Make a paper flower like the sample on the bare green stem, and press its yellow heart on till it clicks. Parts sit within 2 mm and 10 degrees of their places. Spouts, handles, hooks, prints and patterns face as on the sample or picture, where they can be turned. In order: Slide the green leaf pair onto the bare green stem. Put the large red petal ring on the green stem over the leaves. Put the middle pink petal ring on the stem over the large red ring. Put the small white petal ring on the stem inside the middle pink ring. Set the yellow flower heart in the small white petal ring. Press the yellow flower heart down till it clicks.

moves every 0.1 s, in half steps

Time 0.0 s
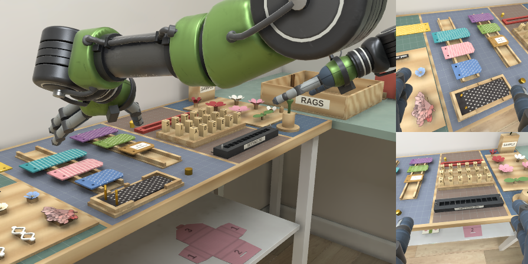C518 R558563517438553557566497575126t500425646i512574647m488574647e613504418 L457563451471567568590496543126t500575645i512426647m488426647e528504362

R501498498 L501498498
R501496498501500503500
R501490498506500507500
R503480497510500512500
R503470497517500517500
R503462497521500523500
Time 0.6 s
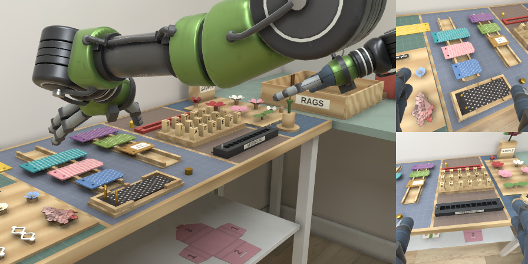C518 R558560517435547559566497575126t500425646i512574647m488574647e613504417 L456563451471567568590496543126t500575645i512426647m488426647e528504362

R503456497526498527500
R503456497525498529500
R503458497525498529500
R503464499520500525500
R501472498516500519500
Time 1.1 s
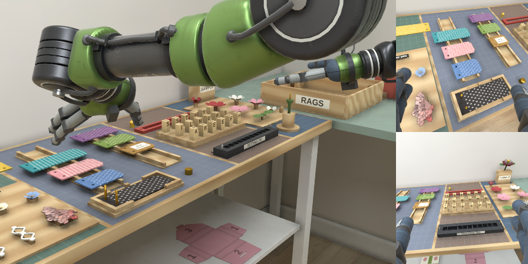C518 R558553517428527564566497575126t500425646i512574647m488574647e612504415 L456563451471567568590496543126t500575645i512426647m488426647e528504362

R501480498510500512500
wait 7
R501498496
hold
hold
hold
hold
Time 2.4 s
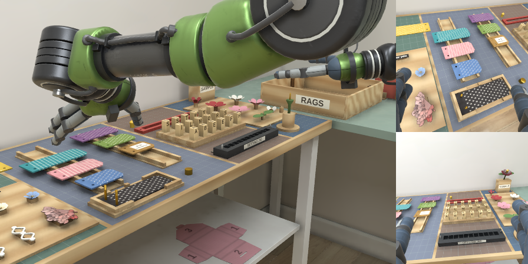C518 R558549517427518566566498575126t500425646i512574647m488574647e612504415 L456563451471567568590496543126t500575645i512426647m488426647e528504362

B503496500
B508489501
B514481502
L504500506 B519474503
B525468503
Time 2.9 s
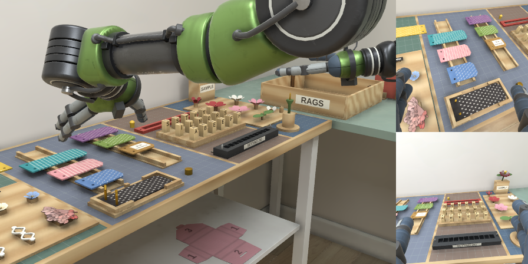C518 R560549524426517565566497575126t500425646i512574647m488574647e615504423 L459563458470567568590495543126t500575645i512426647m488426647e531504369

B529462503
B533456504
B536452504
B539448505
B541445505
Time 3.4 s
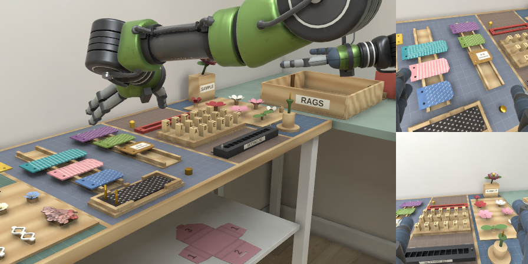C518 R567549552426518564565497576126t500425646i512574647m488574647e623504451 L467563484469567568589496545126t500575645i512426647m488426647e540504396

B543443505
B544443505
B544442505
B543443505
B542445505
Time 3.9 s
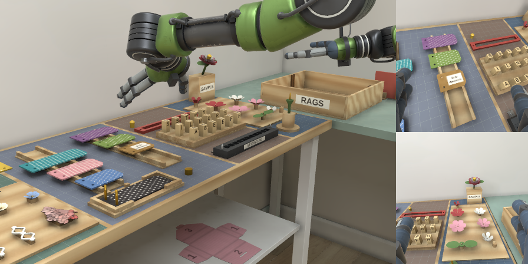C518 R576549588424518563564498577126t500425646i512574647m488574647e633504488 L477563518468567567589496546126t500575645i512426647m488426647e551504431

B540448505
B536451505
B533456504
B529462503
B525468503
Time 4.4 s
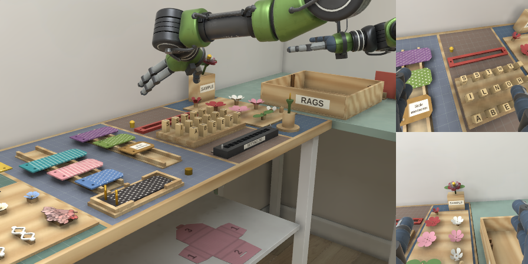C518 R582549618423518562562498578126t500425646i512574647m488574647e641504518 L484563546467567566588496548126t500575645i512426647m488426647e560504460

B519474502
B514481502
B509488501
hold
hold
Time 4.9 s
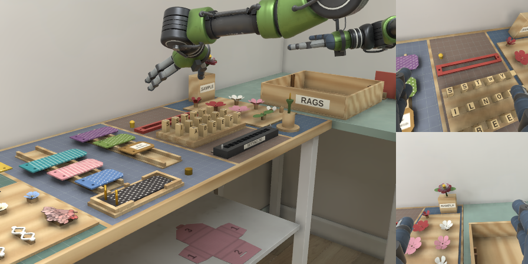C518 R584549628423518561562498579126t500425646i512574647m488574647e644504529 L487563556466567566587496548126t500575645i512426647m488426647e563504471

hold
hold
hold
hold
hold
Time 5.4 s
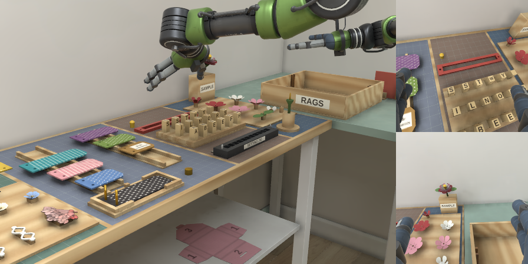C518 R584549627423518561562497579126t500425646i512574647m488574647e644504529 L486563555467567566587496548126t500575645i512426647m488426647e563504470

hold
hold
hold
R495506492496500494500t500505500i500495500m500495500
R484516485492500488500
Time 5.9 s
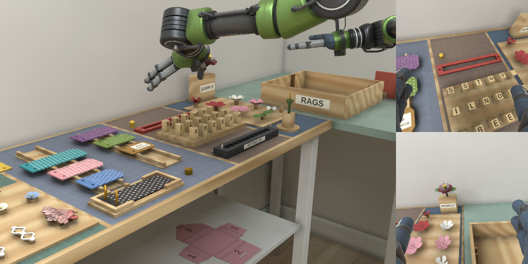C518 R584549627423518561562497579126t500426646i512573647m488573647e644504529 L487563556467567566587496548126t500575645i512426647m488426647e563504471

R473530477484500479500
R462542466481498471500t500504500i500496500m500496500
R453550461477498465500t500505501i500496501m500496501
R448556457474498462500t500523504i500482503m500482503
R447558454473500460500t500506501i500495501m500495501
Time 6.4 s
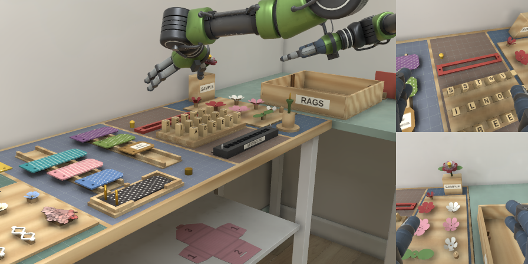C518 R577557622427537557561496579115t500434646i512566647m488566647e647503526 L487563556467567566587496548126t500575645i512426647m488426647e563504471

R447558454473500460500t500522502i500483502m500483502
R447558454473500460500t500489497i500508498m500508498
R444558455473498460500
R442556455471498459500
R442554455471498459500i500505498m500505498
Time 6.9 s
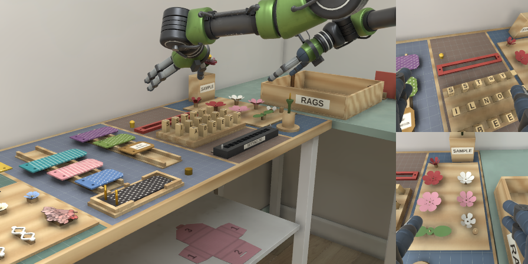C518 R565571612443569546559495581110t500436646i512563648m488563648e650504531 L487563556467567566587496548126t500575645i512426647m488426647e563504471

R441548454473498460500
R442538455474498462500
R451526460479498471500
R463516469484500479500
R480508480490500488500
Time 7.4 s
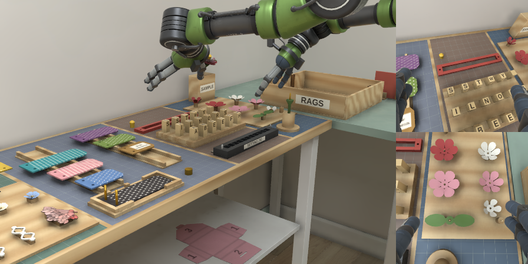C518 R555579604462586533557494582114t500434646i512565646m488565646e644505541 L486563556467567566587496548126t500575645i512426647m488426647e563504471

hold
R498500495
hold
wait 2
L500498500
Re501510498 Le501510498
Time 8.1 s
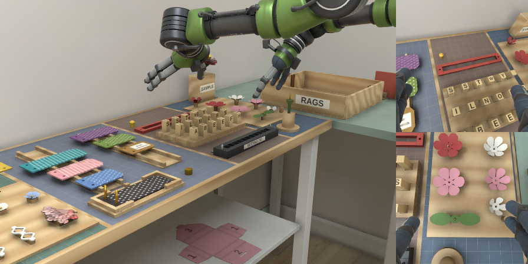C518 R554580603464588531557495582114t500434646i512565646m488565646e643505542 L486563556467567566587496548126t500575645i512426647m488426647e563504471

R503498499e503520497 Le503520497
Re507532494 Le506532496
Re507540494 Le508540497
Re507544494 Le508544497
Re506544496 Le506544496
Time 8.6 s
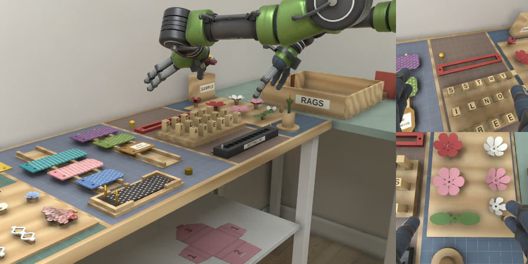C518 R554580603464588530557495582114t500434646i512565646m488565646e644511541 L486563556467567566587496548126t500575645i512426647m488426647e564510470

Re504538495 Le505538498
R501500498
hold
L503500499
hold
hold
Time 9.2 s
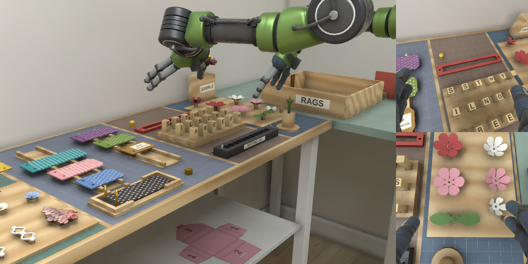C518 R554580603464588531557495582114t500434646i512565646m488565646e645515541 L486563556467567566587496548126t500575645i512426647m488426647e565515470

R499514497
R494530493
R490554488
R487570484500502500500
R489572485
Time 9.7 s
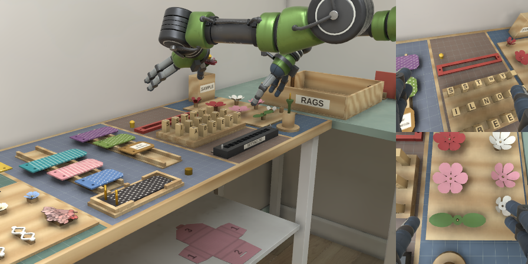C518 R552587601464588530557495582114t500434646i512565646m488565646e644515542 L486563556467567566587496548126t500575645i512426647m488426647e565515470

R493562491
R498546495500500500500
R501534496
hold
hold
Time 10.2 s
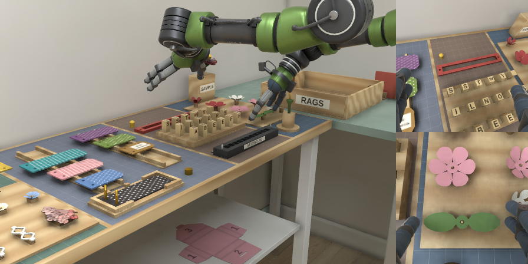C518 R551596600465588531557495582114t500434646i512565646m488565646e641515544 L486563556467567566587496548126t500575645i512426647m488426647e565515470

R500502500
R500500500t500504500i500495500m500495500
Rt500510500
Rt500504500i500495500m500495500
Rt500504500i500495500m500495500
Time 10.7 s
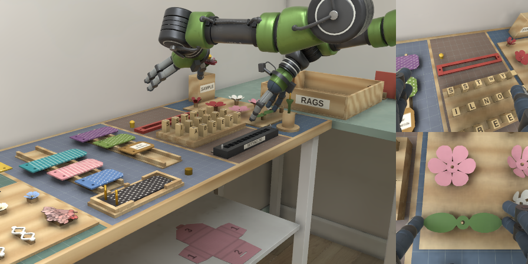C518 R551597600465588531557495582104t500440646i512561646m488561646e641515544 L486563556467567566587496548126t500575645i512426647m488426647e565515470

Rt500499500i500499500m500499500
Rt500501500i500499500m500499500
Rt500502500
Rt500502500
Rm500498501
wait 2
R503484499m500498500
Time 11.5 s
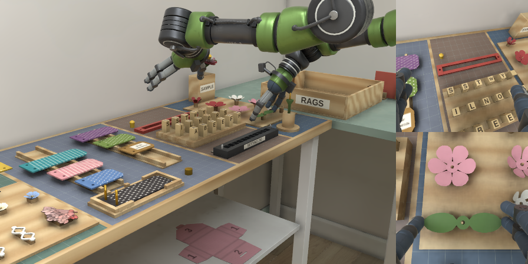C518 R551597600465588531557495582101t500441646i512558646m488559647e641515544 L486563556467567566587496548126t500575645i512426647m488426647e565515470

R503468497
R512444490
R522426481
R536414462
R543410448
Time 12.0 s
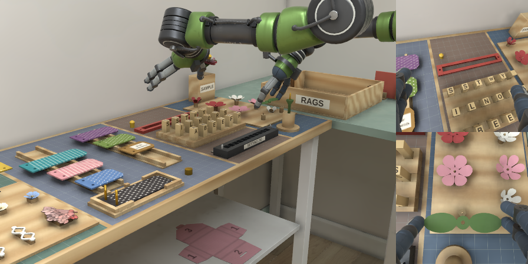C518 R554585597464588531557495582101t500441646i512558646m488559646e646515539 L486563556467567566588496548126t500575645i512426647m488426647e565515470

R542412441500498500500
R534418444
R523438457
R513464471
R506484483
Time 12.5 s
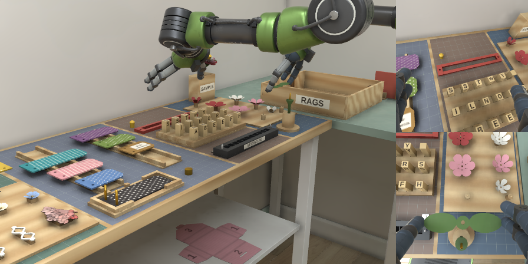C518 R560572588464588530557495582101t500441646i512558646m488559646e656514532 L487563556467567566587496548126t500575645i512426647m488426647e565515470

hold
hold
hold
R515502489
R528504477
R539506470
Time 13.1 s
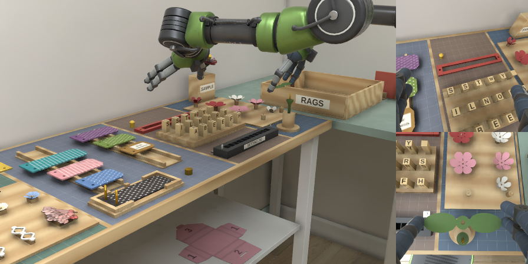C518 R561572586464588530557495582101t500441646i512558646m488559646e658513530 L486563556467567566587496548126t500575645i512426647m488426647e565515470

R540508468
R530512477
R518514486
R508516495
R503518497
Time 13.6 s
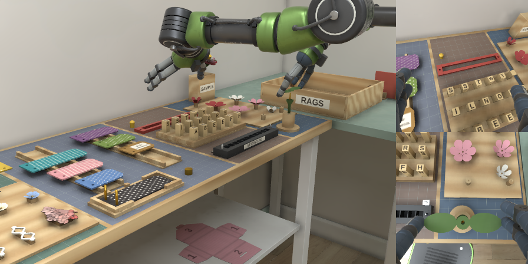C518 R567574582464588530557495582101t500441646i512558646m488559646e663512526 L487563556467567566587496548126t500575645i512426647m488426647e565515470

R501520498
R501524498
R503526499
R503526499m500499500
R502520501t500501500
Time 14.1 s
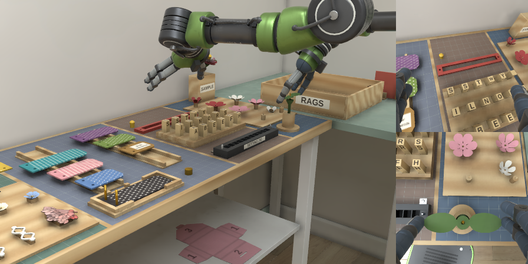C518 R567579582464588530556495582101t500441646i512558646m488559646e663512526 L487563556467567566587496548126t500575645i512426647m488426647e565515470

Rt500499500i500501500m500501500
Rt500497500i500503500m500502500
R501500498t500496500i500504500m500504500
Ri500504500m500503500
Ri500502500m500501500
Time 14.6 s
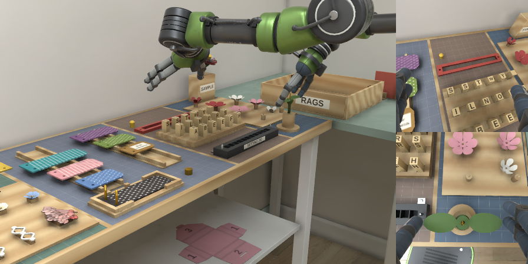C518 R567580582464588530557495582108t500438646i512562647m488563646e662512527 L486563556467567566587496548126t500575645i512426647m488426647e565515470

Rt500499500
hold
hold
R500482500
R494468504
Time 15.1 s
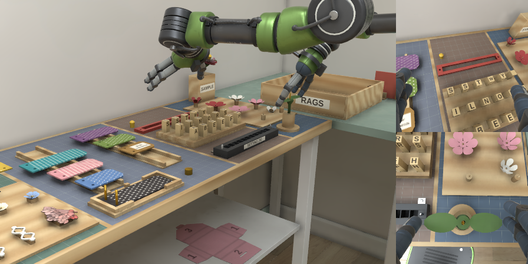C518 R567580582464588530557495582109t500437646i512562647m488563646e662512527 L486563556467567566587496548126t500575645i512426647m488426647e565515470

R469468525
R439480547502498501500t500504500i500496500m500495500
R414498568504498501500t500512500i500488500m500487500
R402512576i500488500m500487500
R398520581504498501500t500511500i500489500m500489500
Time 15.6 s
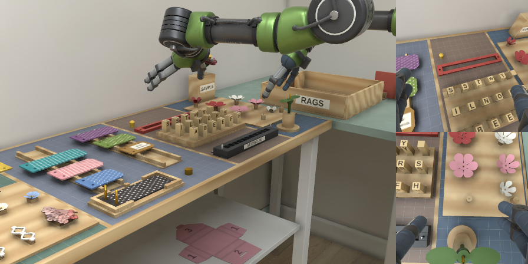C518 R555577591464588531556494583090t500446646i512553647m488553646e652515535 L487563556467567566587496548126t500575645i512426647m488426647e565515470

R396522582t500513500i500490500m500490500
R396522582504498501500t500502500i500497500m500497500
R397522580504498501500t500513499i500489500m500489500
R397522580503498503500t500497500i500501500m500502500
R398522581503498503500t500497500
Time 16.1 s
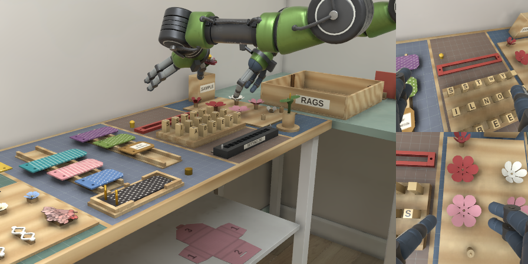C518 R534582607463587532555493583067t500458645i512542647m488542646e631514552 L486563556467567566587496548126t500575645i512426647m488426647e565515470

R401520580
R410520573504498501500
R426514560m500501500
R448510542
R470504523
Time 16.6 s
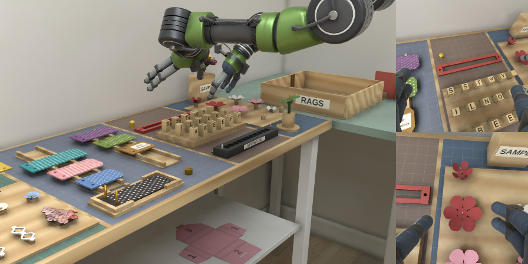C518 R517586622461586533554492584078t500452646i512547647m488547646e612507567 L486563556467567566587496548126t500575645i512426647m488426647e565515470

R488500510
hold
hold
hold
hold
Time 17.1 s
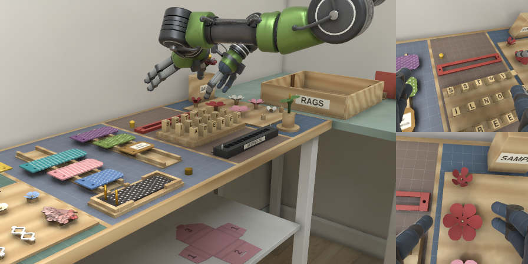C518 R515586623461586533554492584078t500452646i512547647m488547646e609505569 L486563556467567566587496548126t500575645i512426647m488426647e565515469

R502512501
R503524503499502502500e490498509
R503536503
R504538501
R502532501
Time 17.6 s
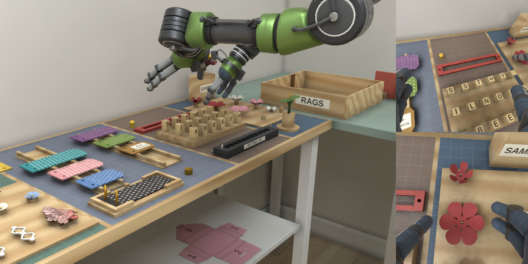C518 R515591623461586534555492583078t500452646i512547647m488547646e608504571 L486563556467567566587496548126t500575645i512426647m488426647e565515469

R503526499
R503516499
hold
hold
Rt500504500i500496500m500495500
Ri500495500
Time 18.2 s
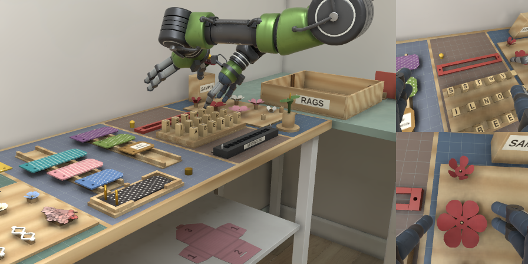C518 R515595624461586534555492583078t500452646i512547647m488547646e606503572 L486563556467567566587496548126t500575645i512426647m488426647e565515469

Rt500505500i500495500m500495500
Rt500505500i500495500m500495500
Rt500505500i500495500m500495500
Rt500501500i500499500m500499500
Rm500499500
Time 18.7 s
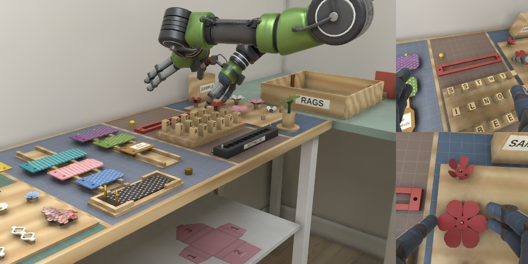C518 R515595624461586534555492583065t500458646i512540647m488540647e605503572 L486563556467567566587496548126t500575645i512426647m488426647e565515469

Ri500501500
Rt500501500i500499500m500498500
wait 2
R501480498
R506460496
R527444480500492500500
R554438461500484500500
R583446440500476500500
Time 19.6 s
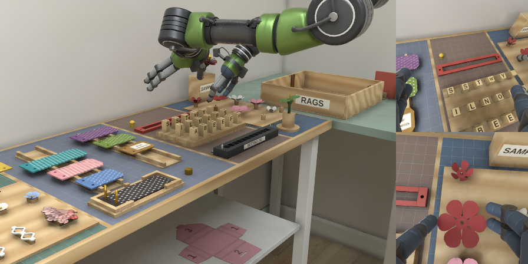C518 R518588621460586532552492585064t500458646i512539647m488540647e612507567 L486563556467567566588496548126t500575645i512426647m488426647e565515469

R601458425500472500500
R611466416500468500500
R614466415500468500500
R613462412500468500500
R611458412500470500500
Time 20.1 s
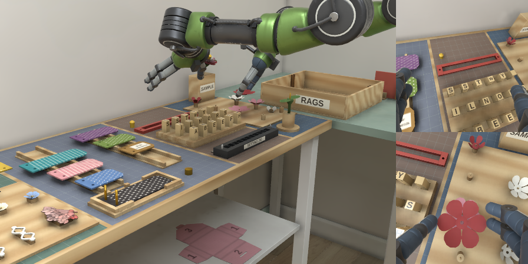C518 R536581607455586525536492593064t500458646i512539647m488540647e633515552 L487563556467567566588496548126t500575645i512426647m488426647e565515470

R607452410500472500500
R604450411500474500500t500501500
R602458413500476500500
R598470417500480500500
R582486431
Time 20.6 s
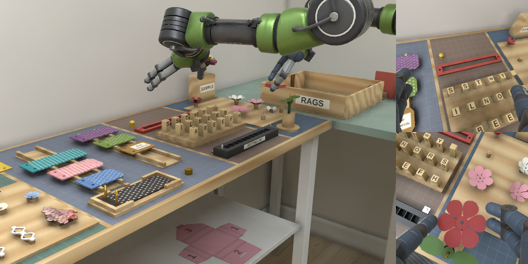C518 R559572588451586516517492598064t500458646i512539647m488540647e650516535 L487563556467567566588496548126t500575645i512426647m488426647e565515470

R562498449
R537504469
hold
hold
hold
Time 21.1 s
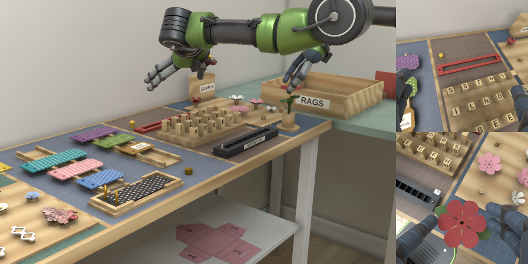C518 R567572582450586514514492599064t500459646i512539647m488540647e656514528 L487563556467567566587496548126t500575645i512426647m488426647e565515470

hold
R501504498
R501508498
R501512498
R501514498
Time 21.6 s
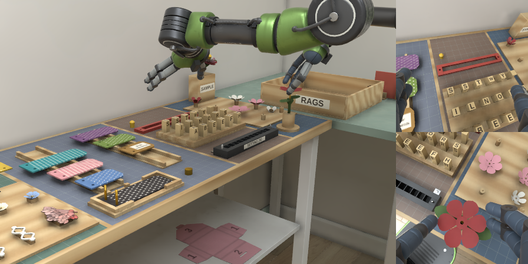C518 R567573582450586514514492599064t500459646i512539647m488540647e656514529 L486563556467567566587496548126t500575645i512426647m488426647e565515470

R501518498
R501520498
R503520499
R503520499
Rt500500499i500501500m500501500
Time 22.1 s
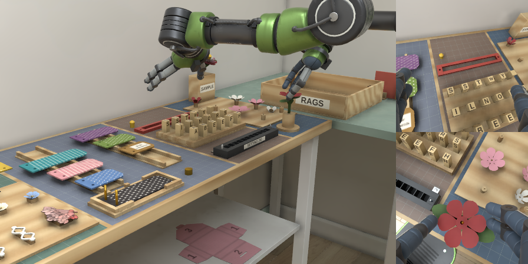C518 R567577582450586514514492599064t500459646i512539647m488540647e655514529 L486563556467567566587496548126t500575645i512426647m488426647e565515470

R500508500t500498500i500503500m500503500
Rt500496500i500505500m500504500
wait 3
Rm500501500
hold
hold
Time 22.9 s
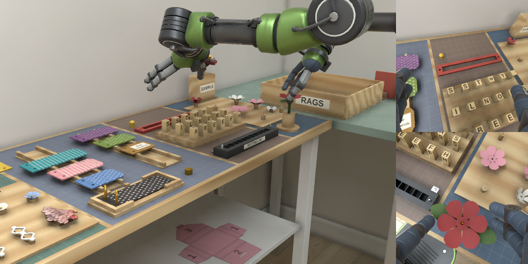C518 R567578582450586514514492599072t500455646i512544647m488544647e655514529 L486563556467567566587496548126t500575645i512426647m488426647e565515470

R503482499
R500466504500502500500
R490460532501508498500
R477466566501516498500t500504500i500496500m500496500
R466488596499522497500t500512499i500491500m500491500
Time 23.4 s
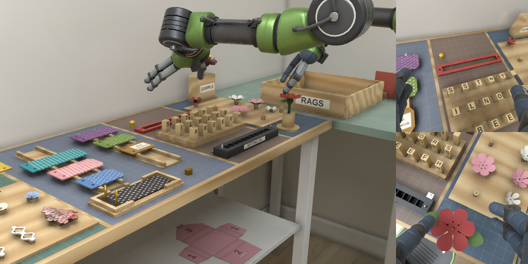C518 R565573586451586516518492598071t500455646i512543647m488543647e653515531 L487563556467567566587496548126t500575645i512426647m488426647e565515470

R460508611499526497500t500503500i500497500m500497500
R457528618499528497500t500515498i500488499m500488499
R457536618501530496500t500497500i500502500m500502500
R457542618501530496500t500496500
R458542615501530496500
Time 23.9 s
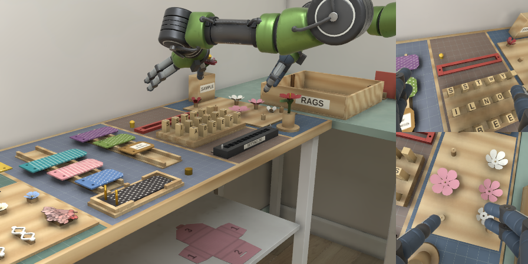C518 R556578611458587525537492592060t500461645i512538647m488538647e641516545 L486563556467567566587496548126t500575645i512426647m488426647e565515470

R462542612501528498500
R465538604501526498500i500501500m500501500
R470530585501522498500
R478522562501516498500
R489512534
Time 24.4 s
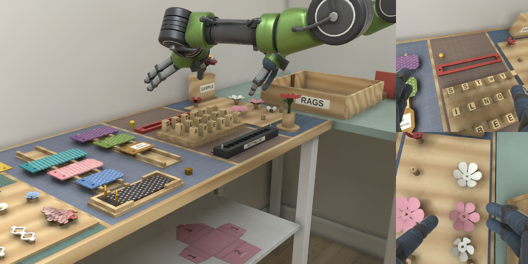C518 R550585630463588531551491586063t500459645i512540647m488540647e630514560 L486563556467567566587496548126t500575645i512426647m488426647e565515470

R496504516
R499500504502502501500
hold
hold
hold
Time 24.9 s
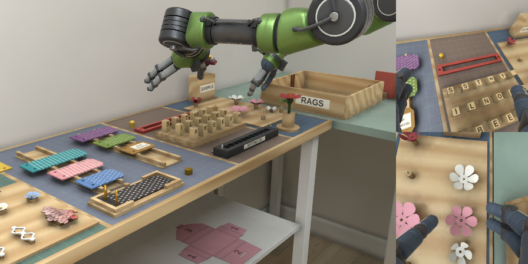C518 R549586631464588532552491585063t500459645i512540647m488540647e629513561 L487563556467567566587496548126t500575645i512426647m488426647e565515469

R501512498
R501524498500502500500
R501534498
R500536500
R501532498
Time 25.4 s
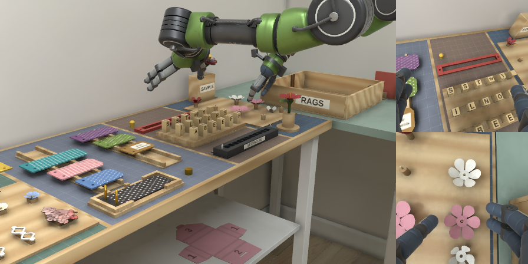C518 R549591631464588532553491584063t500459645i512540647m488540647e628513562 L486563556467567566587496548126t500575645i512426647m488426647e565515469

R501526498
hold
hold
hold
Rt500504500i500496500m500496500
Rt500505500i500495500m500495500
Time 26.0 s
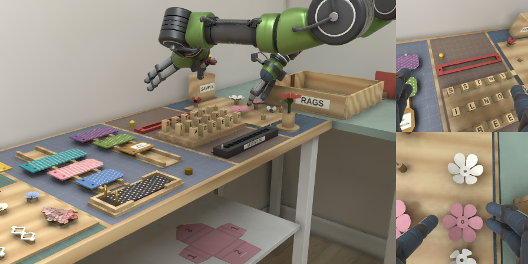C518 R549594631464588532553491584062t500460645i512539647m488539647e627512563 L486563556467567566587496548126t500575645i512426647m488426647e565515469

Rt500505500i500495500m500495500
Rt500505500i500495500m500495500
Rt500501500i500499500m500499500
Rt500501500i500499500m500499500
Rt500501500i500499500m500499500
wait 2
R502482501
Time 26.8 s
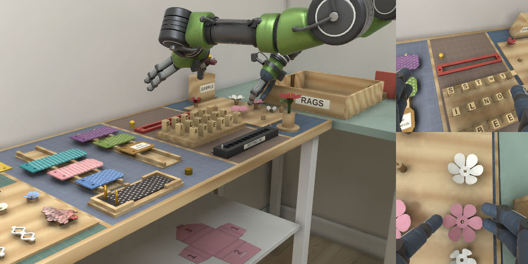C518 R549594631464588532553491584051t500466645i512533647m488534647e627512563 L486563556467567566587496548126t500575645i512426647m488426647e565515469

R504462495
R513440473500502500500
R521428444500504500500
R532430411500508500500t500501500
R539438391500510500500
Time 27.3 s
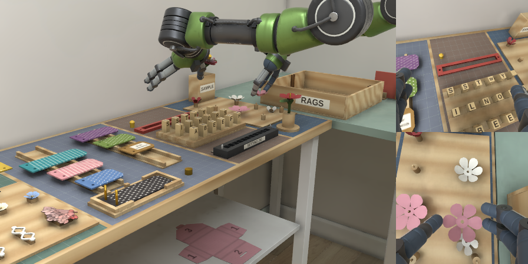C518 R551584624465588533555491583051t500466645i512533647m488534647e633515554 L486563556467567566588496548126t500575645i512426647m488426647e565515469

R544448378500512500500
R547454372499512502500m500498500
R547458370499512502500
R547458372499512502500i500499500
R547460377500512500500t500501500
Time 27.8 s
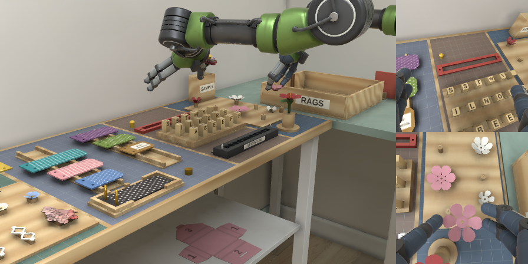C518 R560574600467588535561491578050t500466645i512533647m488534647e651515534 L486563556467567566587496548126t500575645i512426647m488426647e565515470

R544464384500512500500
R535478408500510500500
R525492435499508502500
R514500464
Rt500501500
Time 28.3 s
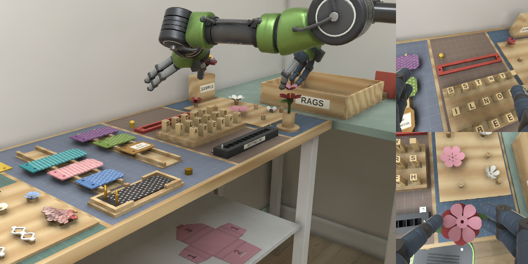C518 R567570582470588538567491574050t500466645i512533647m488533647e666512527 L487563556467567566588496548126t500575645i512426647m488426647e565515470

hold
hold
R503500499
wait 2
R501506498
R501512498i500499500
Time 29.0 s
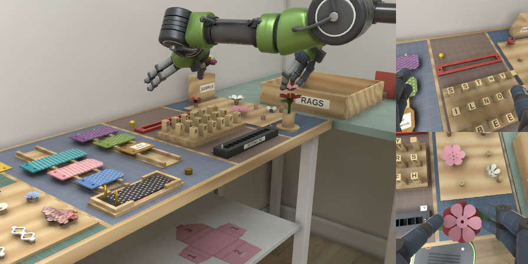C518 R567571582470588538567492574049t500466645i512533647m488533647e667511526 L487563556467567566587496548126t500575645i512426647m488426647e565515470

R501518498
R501518498t500501500
R501522498
R503524499
R503518499
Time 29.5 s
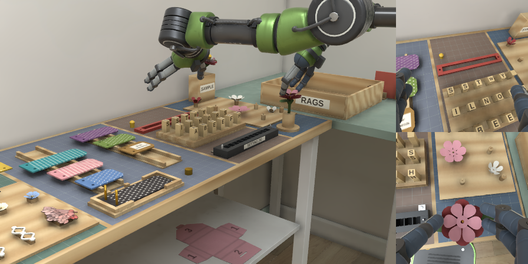C518 R567574582470588538567491574049t500467645i512532647m488533647e667512527 L486563556467567566587496548126t500575645i512426647m488426647e565515470

Rt500499500i500501500m500501500
Rt500497500i500503500m500503500
Rt500496500i500504500m500504500
Rt500496500i500505500
hold
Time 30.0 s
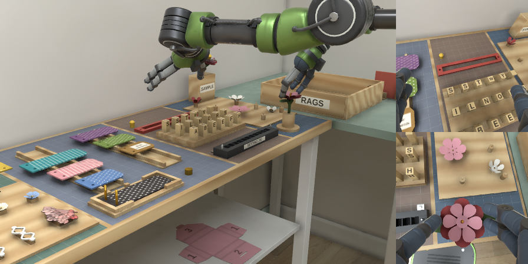C518 R567576582470588538567492574055t500463645i512535647m488536647e667512527 L486563556467567566587496548126t500575645i512426647m488426647e565515470

Ri500502500
hold
hold
R500482500 L490508505496500500500t500491500i500509500m500509500
R499466508500498500500 L475518514492498499500t500488500i500512500m500512500
R493464540501488498500 L455534528484496498500t500489500i500511500m500511500
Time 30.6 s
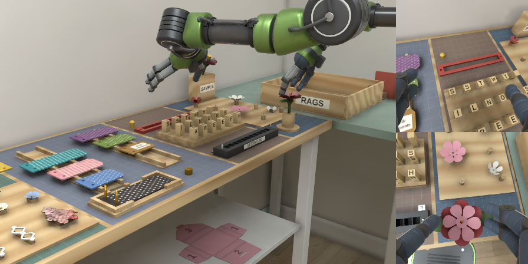C518 R567573582469588537566491574058t500462645i512537647m488537647e666512527 L484565557466569565587497549113t500566646i512436647m488436647e563516470

R486480576501478498500t500504500i500496500m500496500 L437546542477494498500t500489499i500511499m500511499
R480512604501470496500t500505500i500495500m500495500 L421552556470492499500t500495501i500503501m500503501
R477544616501466496500t500505500i500495500m500495500 L410552566468490501500t500477501i500517501m500517501
R479566618501464496500t500505500i500495500m500495500 L408544574465490502500t500497500i500501500m500501500
R481576617501462496500t500505500i500495500m500495500 L407534580464490504500t500480499i500516500m500516500
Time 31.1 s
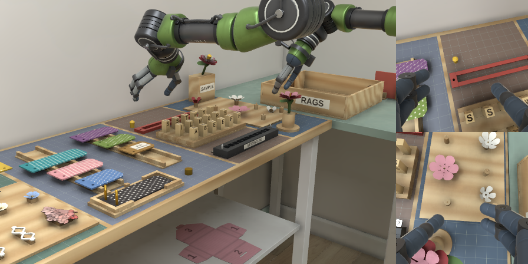C518 R562579603464588531549490587046t500468645i512531647m488531647e650515535 L468576568463580547584507553084t500550647i512448648m488448648e545515482

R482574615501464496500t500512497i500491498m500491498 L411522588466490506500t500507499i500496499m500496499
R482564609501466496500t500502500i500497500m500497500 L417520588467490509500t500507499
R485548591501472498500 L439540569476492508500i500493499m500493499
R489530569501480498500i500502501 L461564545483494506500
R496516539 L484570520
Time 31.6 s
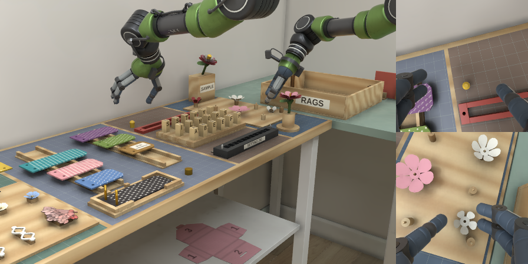C518 R559590622460588523530489595039t500471645i512527647m488527647e634515555 L454585582458586529581521555092t500555646i512446647m488446647e526508500

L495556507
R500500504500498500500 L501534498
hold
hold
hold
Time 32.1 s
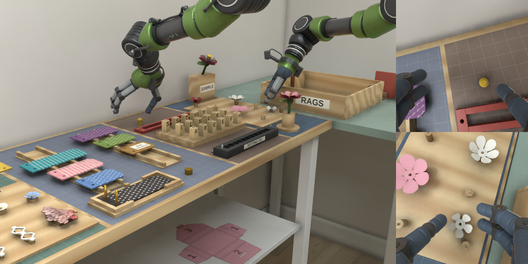C518 R559590623459588523529489595039t500471645i512528647m488528647e633514558 L454591583457586529580522555092t500555646i512446647m488446647e523505504

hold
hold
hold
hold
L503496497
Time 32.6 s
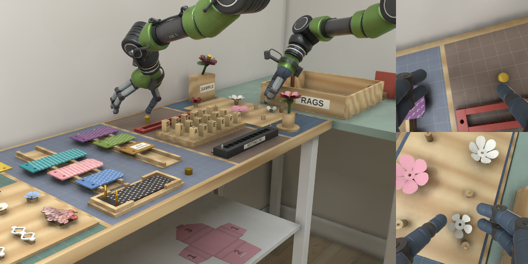C518 R559590623459588523529489595039t500471645i512528647m488528647e633514558 L454591583457586529580522555092t500555646i512446647m488446647e523505504

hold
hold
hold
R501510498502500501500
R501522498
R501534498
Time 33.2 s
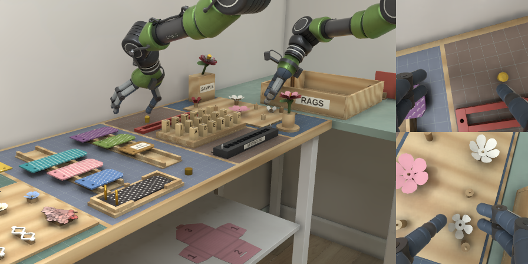C518 R559592623459588523529488595039t500471645i512528647m488528647e632514558 L454590583457586529580522555092t500555646i512446647m488446647e523505504

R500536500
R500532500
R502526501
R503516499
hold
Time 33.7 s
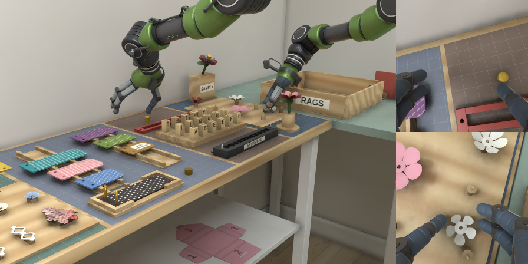C518 R559598623459588523529488595039t500471645i512528647m488528647e631514560 L454590583457586529580522555092t500555646i512446647m488446647e523505504

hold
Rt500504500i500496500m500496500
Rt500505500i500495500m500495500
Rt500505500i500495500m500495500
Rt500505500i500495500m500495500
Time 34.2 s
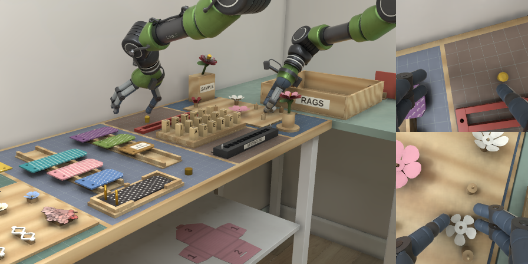C518 R559598623459588524529488595030t500476645i512523647m488523647e631514560 L454590583457586529580522555092t500555646i512446647m488446647e523505504

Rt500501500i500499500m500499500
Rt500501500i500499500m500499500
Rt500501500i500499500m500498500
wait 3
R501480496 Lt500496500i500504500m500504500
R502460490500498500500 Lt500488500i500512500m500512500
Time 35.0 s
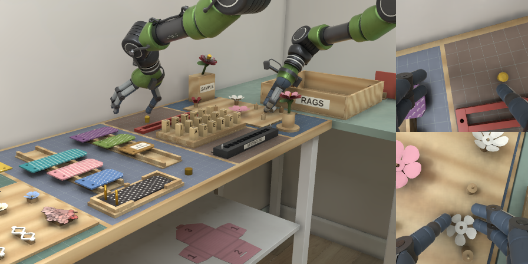C518 R559598623459588523529488595027t500477646i512521647m488522647e631514560 L454590583457586529580522555091t500555646i512446647m488446647e523505504

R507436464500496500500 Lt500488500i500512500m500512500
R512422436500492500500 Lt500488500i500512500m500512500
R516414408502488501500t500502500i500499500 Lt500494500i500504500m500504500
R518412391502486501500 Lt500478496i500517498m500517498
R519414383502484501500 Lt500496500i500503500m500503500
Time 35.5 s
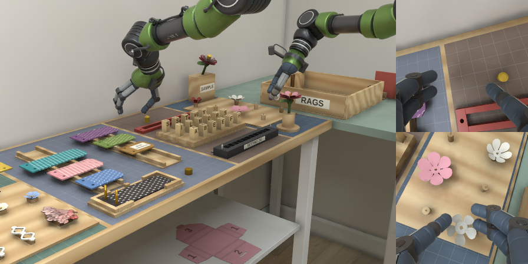C518 R560584611458588522524487596026t500478646i512520647m488521647e639516548 L454590583457586529580522555058t500537645i512462646m488462646e523505503

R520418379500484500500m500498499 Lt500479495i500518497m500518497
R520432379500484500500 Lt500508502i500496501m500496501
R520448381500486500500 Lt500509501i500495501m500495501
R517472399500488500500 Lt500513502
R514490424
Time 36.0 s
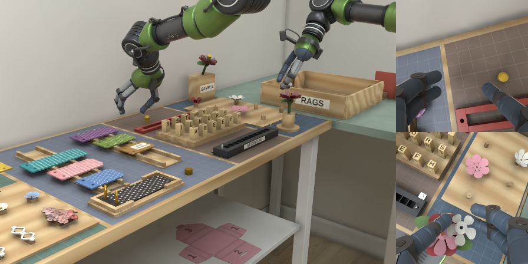C518 R564571588456588518514487598025t500478646i512520647m488521647e652515534 L454590583457586529580522555055t500537645i512464647m488464647e523505504

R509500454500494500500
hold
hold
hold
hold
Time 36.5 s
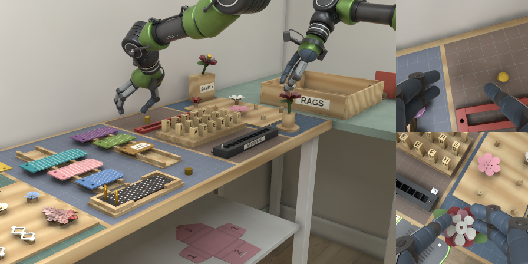C518 R565571582456588517512487598025t500478646i512520647m488521647e655515531 L454590583457586529580522555058t500538645i512463647m488463647e523505504

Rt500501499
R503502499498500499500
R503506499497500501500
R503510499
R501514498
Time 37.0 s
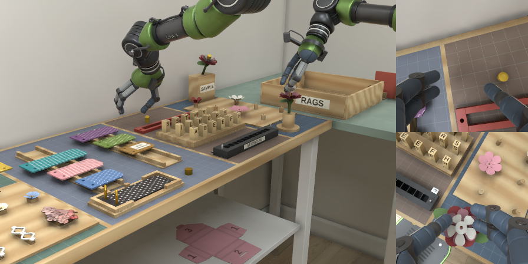C518 R565572582456588516511488599025t500479645i512520647m488521647e655515531 L454590583457586529580522555058t500538645i512463647m488463647e523505504

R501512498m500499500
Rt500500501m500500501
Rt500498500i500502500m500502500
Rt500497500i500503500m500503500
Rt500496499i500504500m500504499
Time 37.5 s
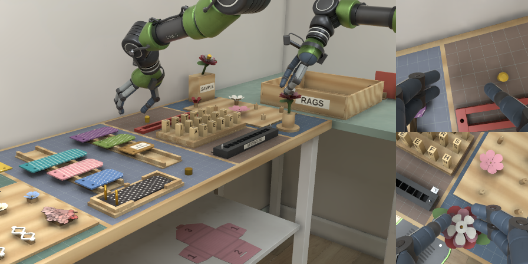C518 R565574582456588516511488599028t500477645i512521647m488522647e655515531 L454590583457586529580522555058t500538645i512463647m488463647e523505504

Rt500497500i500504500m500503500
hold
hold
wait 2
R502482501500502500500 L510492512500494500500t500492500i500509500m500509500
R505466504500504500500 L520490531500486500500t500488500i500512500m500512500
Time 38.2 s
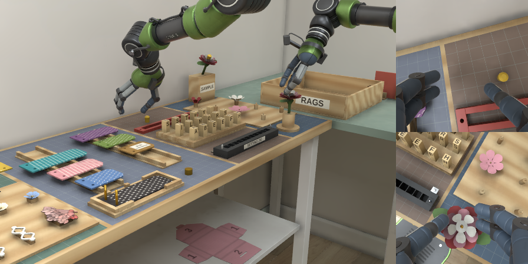C518 R565573582456588516512488599034t500474645i512525647m488525647e655515531 L454590583457586528580522556056t500537645i512464647m488464647e523505504

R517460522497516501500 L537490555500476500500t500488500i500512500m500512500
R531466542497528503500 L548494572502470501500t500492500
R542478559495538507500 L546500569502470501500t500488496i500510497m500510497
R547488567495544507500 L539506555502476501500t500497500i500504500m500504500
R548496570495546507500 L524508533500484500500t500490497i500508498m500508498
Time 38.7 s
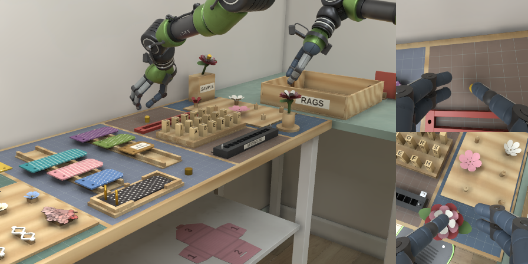C518 R570567590457588522529491595034t500474645i512525647m488525647e655514528 L461590595453586521569522569024t500520644i512479646m488479646e526504510

R548498572495546507500 Lt500476489i500520493m500520493
R548500572495546507500 Lt500496499i500504499m500504499
R548500572495548507500 Lt500508504i500495502m500495502
R548500572495548507500
R549500572495548507500
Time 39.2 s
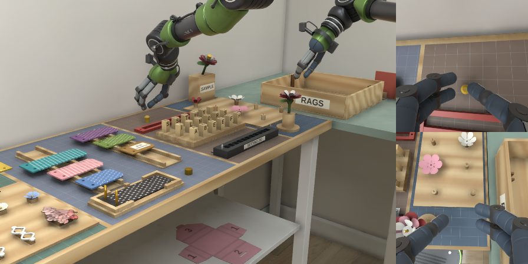C518 R579567604461587530556496583034t500474645i512525647m488525647e652514525 L463591596452586519566522572014t500516643i512485645m488485645e527503512

R549500572495548507500 Li500497501m500497501
R549500572495548507500
R548500572496548505500
R548498572496548505500
R546498569496546505500
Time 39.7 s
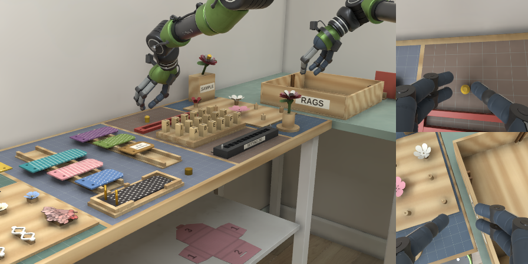C518 R589568620469587540582502558034t500474645i512525647m488525647e648514526 L463591597452586519566522572023t500521645i512480646m488480646e527503512

R544498564496542505500
R536500552498534506500
R526498540499526504500
hold
R507498509
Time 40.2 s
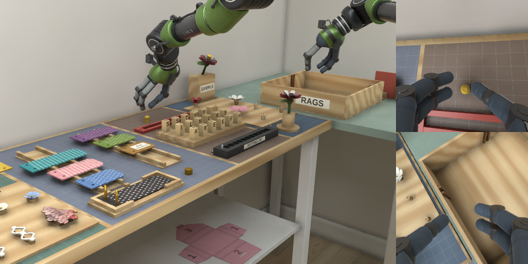C518 R596568630476587544592506538034t500474645i512525647m488525647e646515529 L463591597452586519566522572023t500521645i512480646m488480646e527503511

hold
hold
hold
L502510501
L502522501502500501500
L502534501
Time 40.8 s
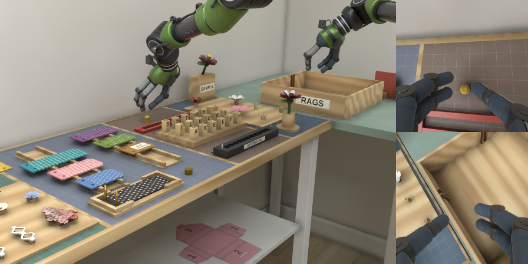C518 R596568631477587544593506537034t500474645i512525647m488525647e646515529 L463592597452586519566522572023t500521645i512480646m488480646e526503512

L501538498
L501534498
L501526498
hold
L501506498
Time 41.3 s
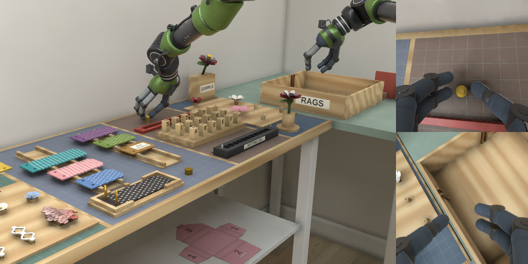C518 R596568631477587544593506537034t500474645i512525647m488525647e646515529 L462599597452585519566521572023t500521645i512480646m488480646e522499517

hold
Lt500496500i500504500m500504500
Lt500495500i500505500m500505500
Lt500495500
Lt500495500i500505500m500505500
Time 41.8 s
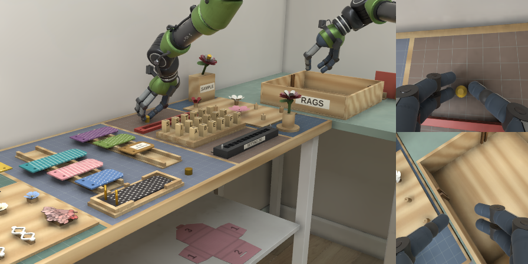C518 R596568631477587544593506537034t500474645i512525647m488525647e646515529 L462599597452585519566521572015t500516645i512484647m488484647e522499517

Lt500499500i500501500m500501500
Lt500498499i500502499m500502499
Lt500498499m500502499
hold
Li500501500
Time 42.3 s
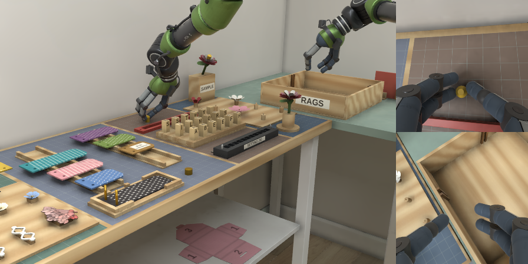C518 R596568631477587544593506537034t500474645i512525647m488525647e646515529 L462599597452585519566521572010t500514645i512487646m488486646e522499517

hold
hold
L503480499
L506462496501502498500
L529444481500510500500
L556436466500518500500
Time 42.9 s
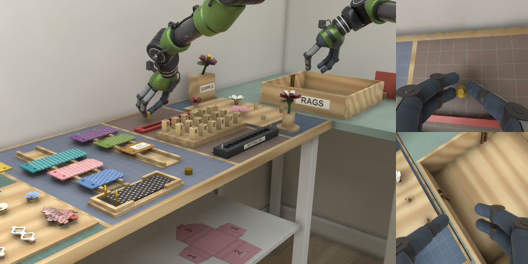C518 R596568631477587544593506537034t500474645i512525647m488525647e646515529 L463596597452586520567521571010t500514645i512488646m488486646e525502513

L590440460499526502500
L613448462499530502500
L628458472499534502500
L633464478499534502500
L635468483500536500500
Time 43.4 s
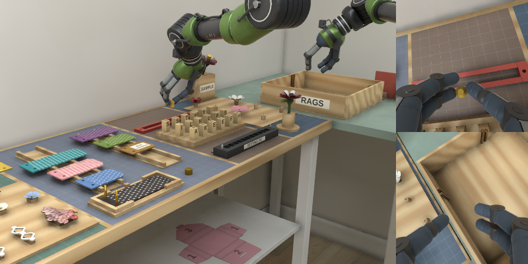C518 R596567631477587544593506537034t500474645i512525647m488525647e646515529 L484585590456585529580522556010t500514645i512488646m488486646e542513495

L637468484500536500500
L637468484500536500500
L635468483500534500500
L635468483500534500500
L635468483500534500500
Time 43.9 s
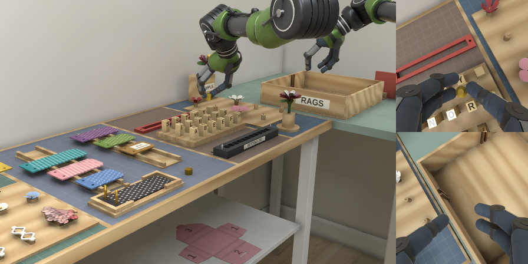C518 R596568631477587544593506537034t500474645i512525647m488525647e646515529 L509579588463585537590523537010t500514645i512488646m488486646e552516483

L634468485500536500500
L634468485500536500500
L634468485500536500500
L635468483500534500500
L635468483500534500500
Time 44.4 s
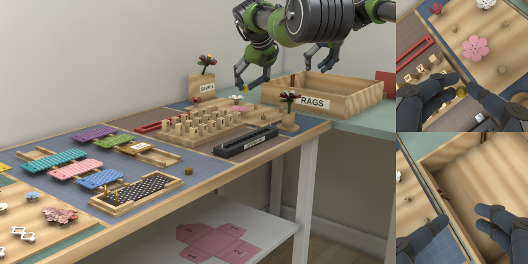C518 R596568631477587544593506537034t500474645i512525647m488525647e646515529 L539572585474585546596523512010t500514645i512488646m488486646e556516474

L632468484500534500500
L628470485500534500500
L619474485498532499500
L594486489500528500500
L566498491500522500500
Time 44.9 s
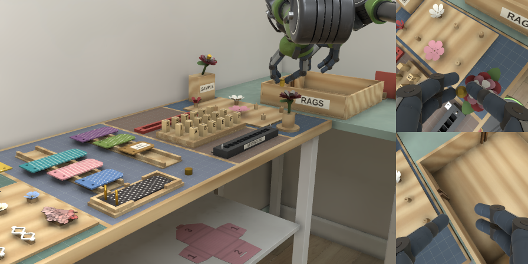C518 R596568631477587544593506537034t500474645i512525647m488525647e646515529 L561567583483585550597524493010t500514645i512488646m488486646e556516470

L536504495
hold
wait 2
L501498498
hold
L501502498
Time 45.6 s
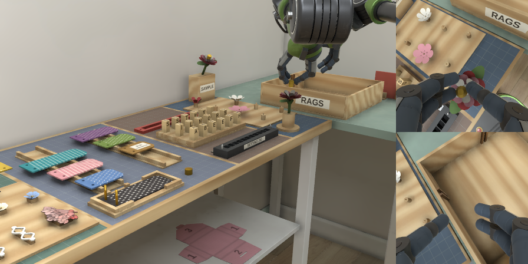C518 R596568631477587544593506537034t500474645i512525647m488525647e646515529 L568568582486585551596524485010t500514645i512488646m488486646e556516470

L501510498
L500516500
L500520500
L501520498
L501518498
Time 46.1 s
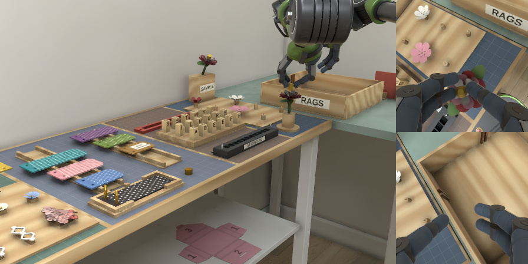C518 R596568631477587544593506537034t500474645i512525647m488525647e646515529 L568570583486585551596524485010t500514645i512488646m488486646e556516471

L501514498
hold
hold
hold
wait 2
Lt500499500
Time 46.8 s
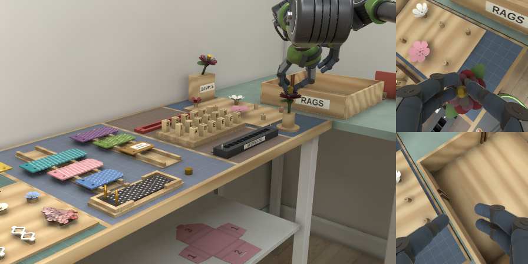C518 R596568631477587544593506537034t500474645i512525647m488525647e646515529 L568573583486585551596524485010t500514645i512488646m488486646e556516471

Lm500501500
Lt500501500i500499500m500499500
Lt500502500i500497500m500498500
Lt500503500m500497500
Lm500498500
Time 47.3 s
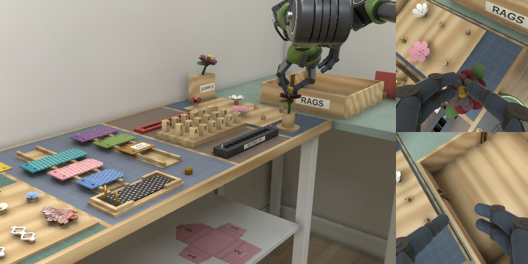C518 R596568631477587544593506537034t500474645i512525647m488525647e646515529 L568573583486585551596524485014t500516645i512485646m488484646e556516471

Lt500502500i500498500
hold
Lt500501500i500498501
Lt500501500
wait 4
L499500497
hold
hold
hold
L501486498
L503474497
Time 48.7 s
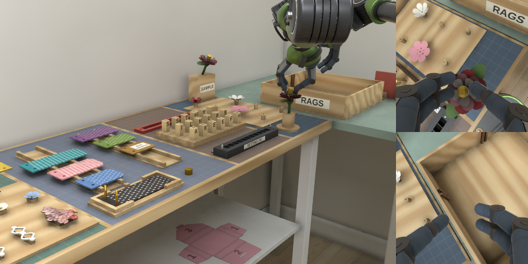C518 R596568631477587544593506537034t500474645i512525647m488525647e646515529 L568573583486585551596524485018t500518645i512483647m488483646e556516471

L516472498
L529478496
L531492497
L527502497
hold
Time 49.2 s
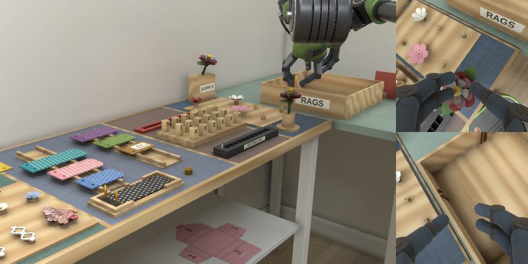C518 R596568631477587544593506537034t500474645i512525647m488525647e646515529 L572569582486585551596524486018t500518645i512483647m488483646e555516471

hold
hold
L501500498
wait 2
L501506498
L501512498
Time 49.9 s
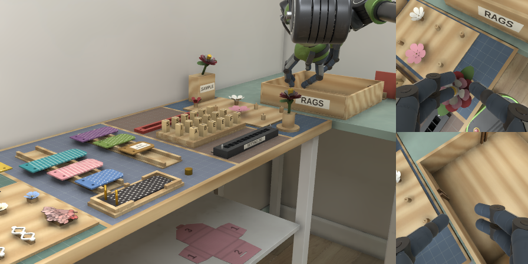C518 R596568631477587544593506537034t500474645i512525647m488525647e646515529 L573570582486585551596524485018t500518645i512483647m488483646e555516471

L501520498
L501526498
L500532496m500499501
L500540496
R500500500 L498542495496500499500m500499503
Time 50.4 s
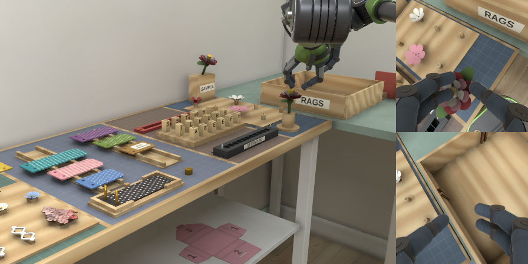C518 R596567630477587544593506537034t500474645i512525647m488525647e646515529 L573571583486584552596525486018t500518645i512483647m488482644e555516471

L498544495
L497544492m500500505
hold
Lm500500506
Lm500500507
hold
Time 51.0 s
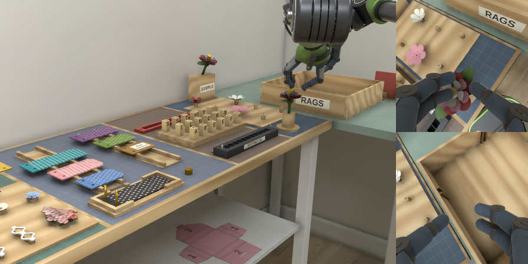C518 R597567630477587544593506537034t500474645i512525647m488525647e646515529 L573572583484584552595527486019t500518645i512483647m488482643e555516472

Lm500501507
Lm500501507
hold
L494538493
L496524494m500501506
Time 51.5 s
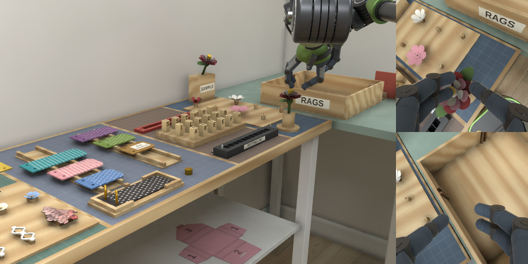C518 R597567630476587544593506537034t500474645i512525647m488525647e646515529 L573571583484584552595527486019t500518645i512483647m488482646e555516471

L496504494
L496480494
L497454492m500501502
L501428487m500501500
L507406477t500506500i500494500m500495497
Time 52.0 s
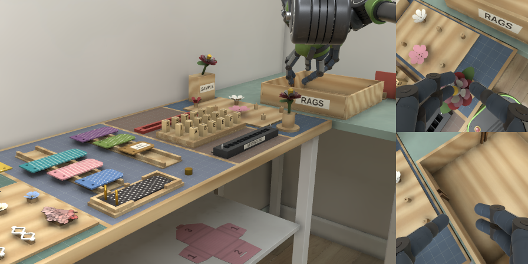C518 R596568631477587544593506537034t500474645i512525647m488525647e646515529 L573566582486585550596525485018t500518645i512483647m488483651e555516471

L511400466t500513500i500487500m500487496
L512410464m500487496
L507428471t500508500
L505452482
L502474490
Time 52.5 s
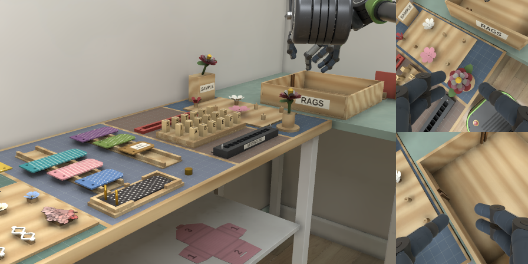C518 R596567631477587544593506537034t500474645i512525647m488525647e646515529 L574549577486585551596524485043t500531645i512470647m488470647e555516467

hold
hold
hold
hold
hold
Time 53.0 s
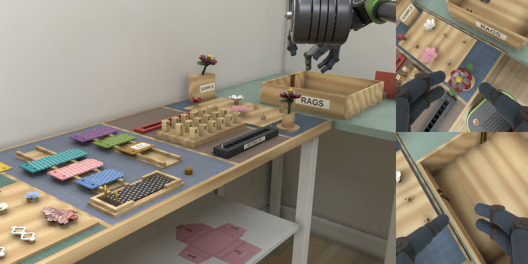C518 R596568631477587544593506537034t500474645i512525647m488525647e646515529 L574548576486585550596524485044t500531645i512470647m488470646e555516467

hold
hold
hold
hold
hold
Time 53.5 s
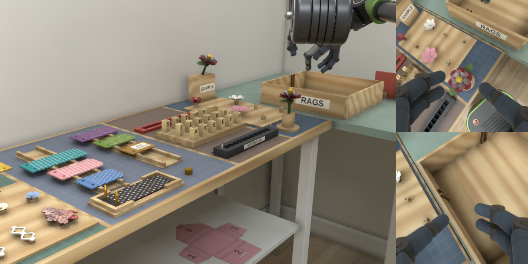C518 R596568631477587544593506537034t500474645i512525647m488525647e646515529 L574548576486585550596524485044t500531645i512470647m488470646e555516467

done
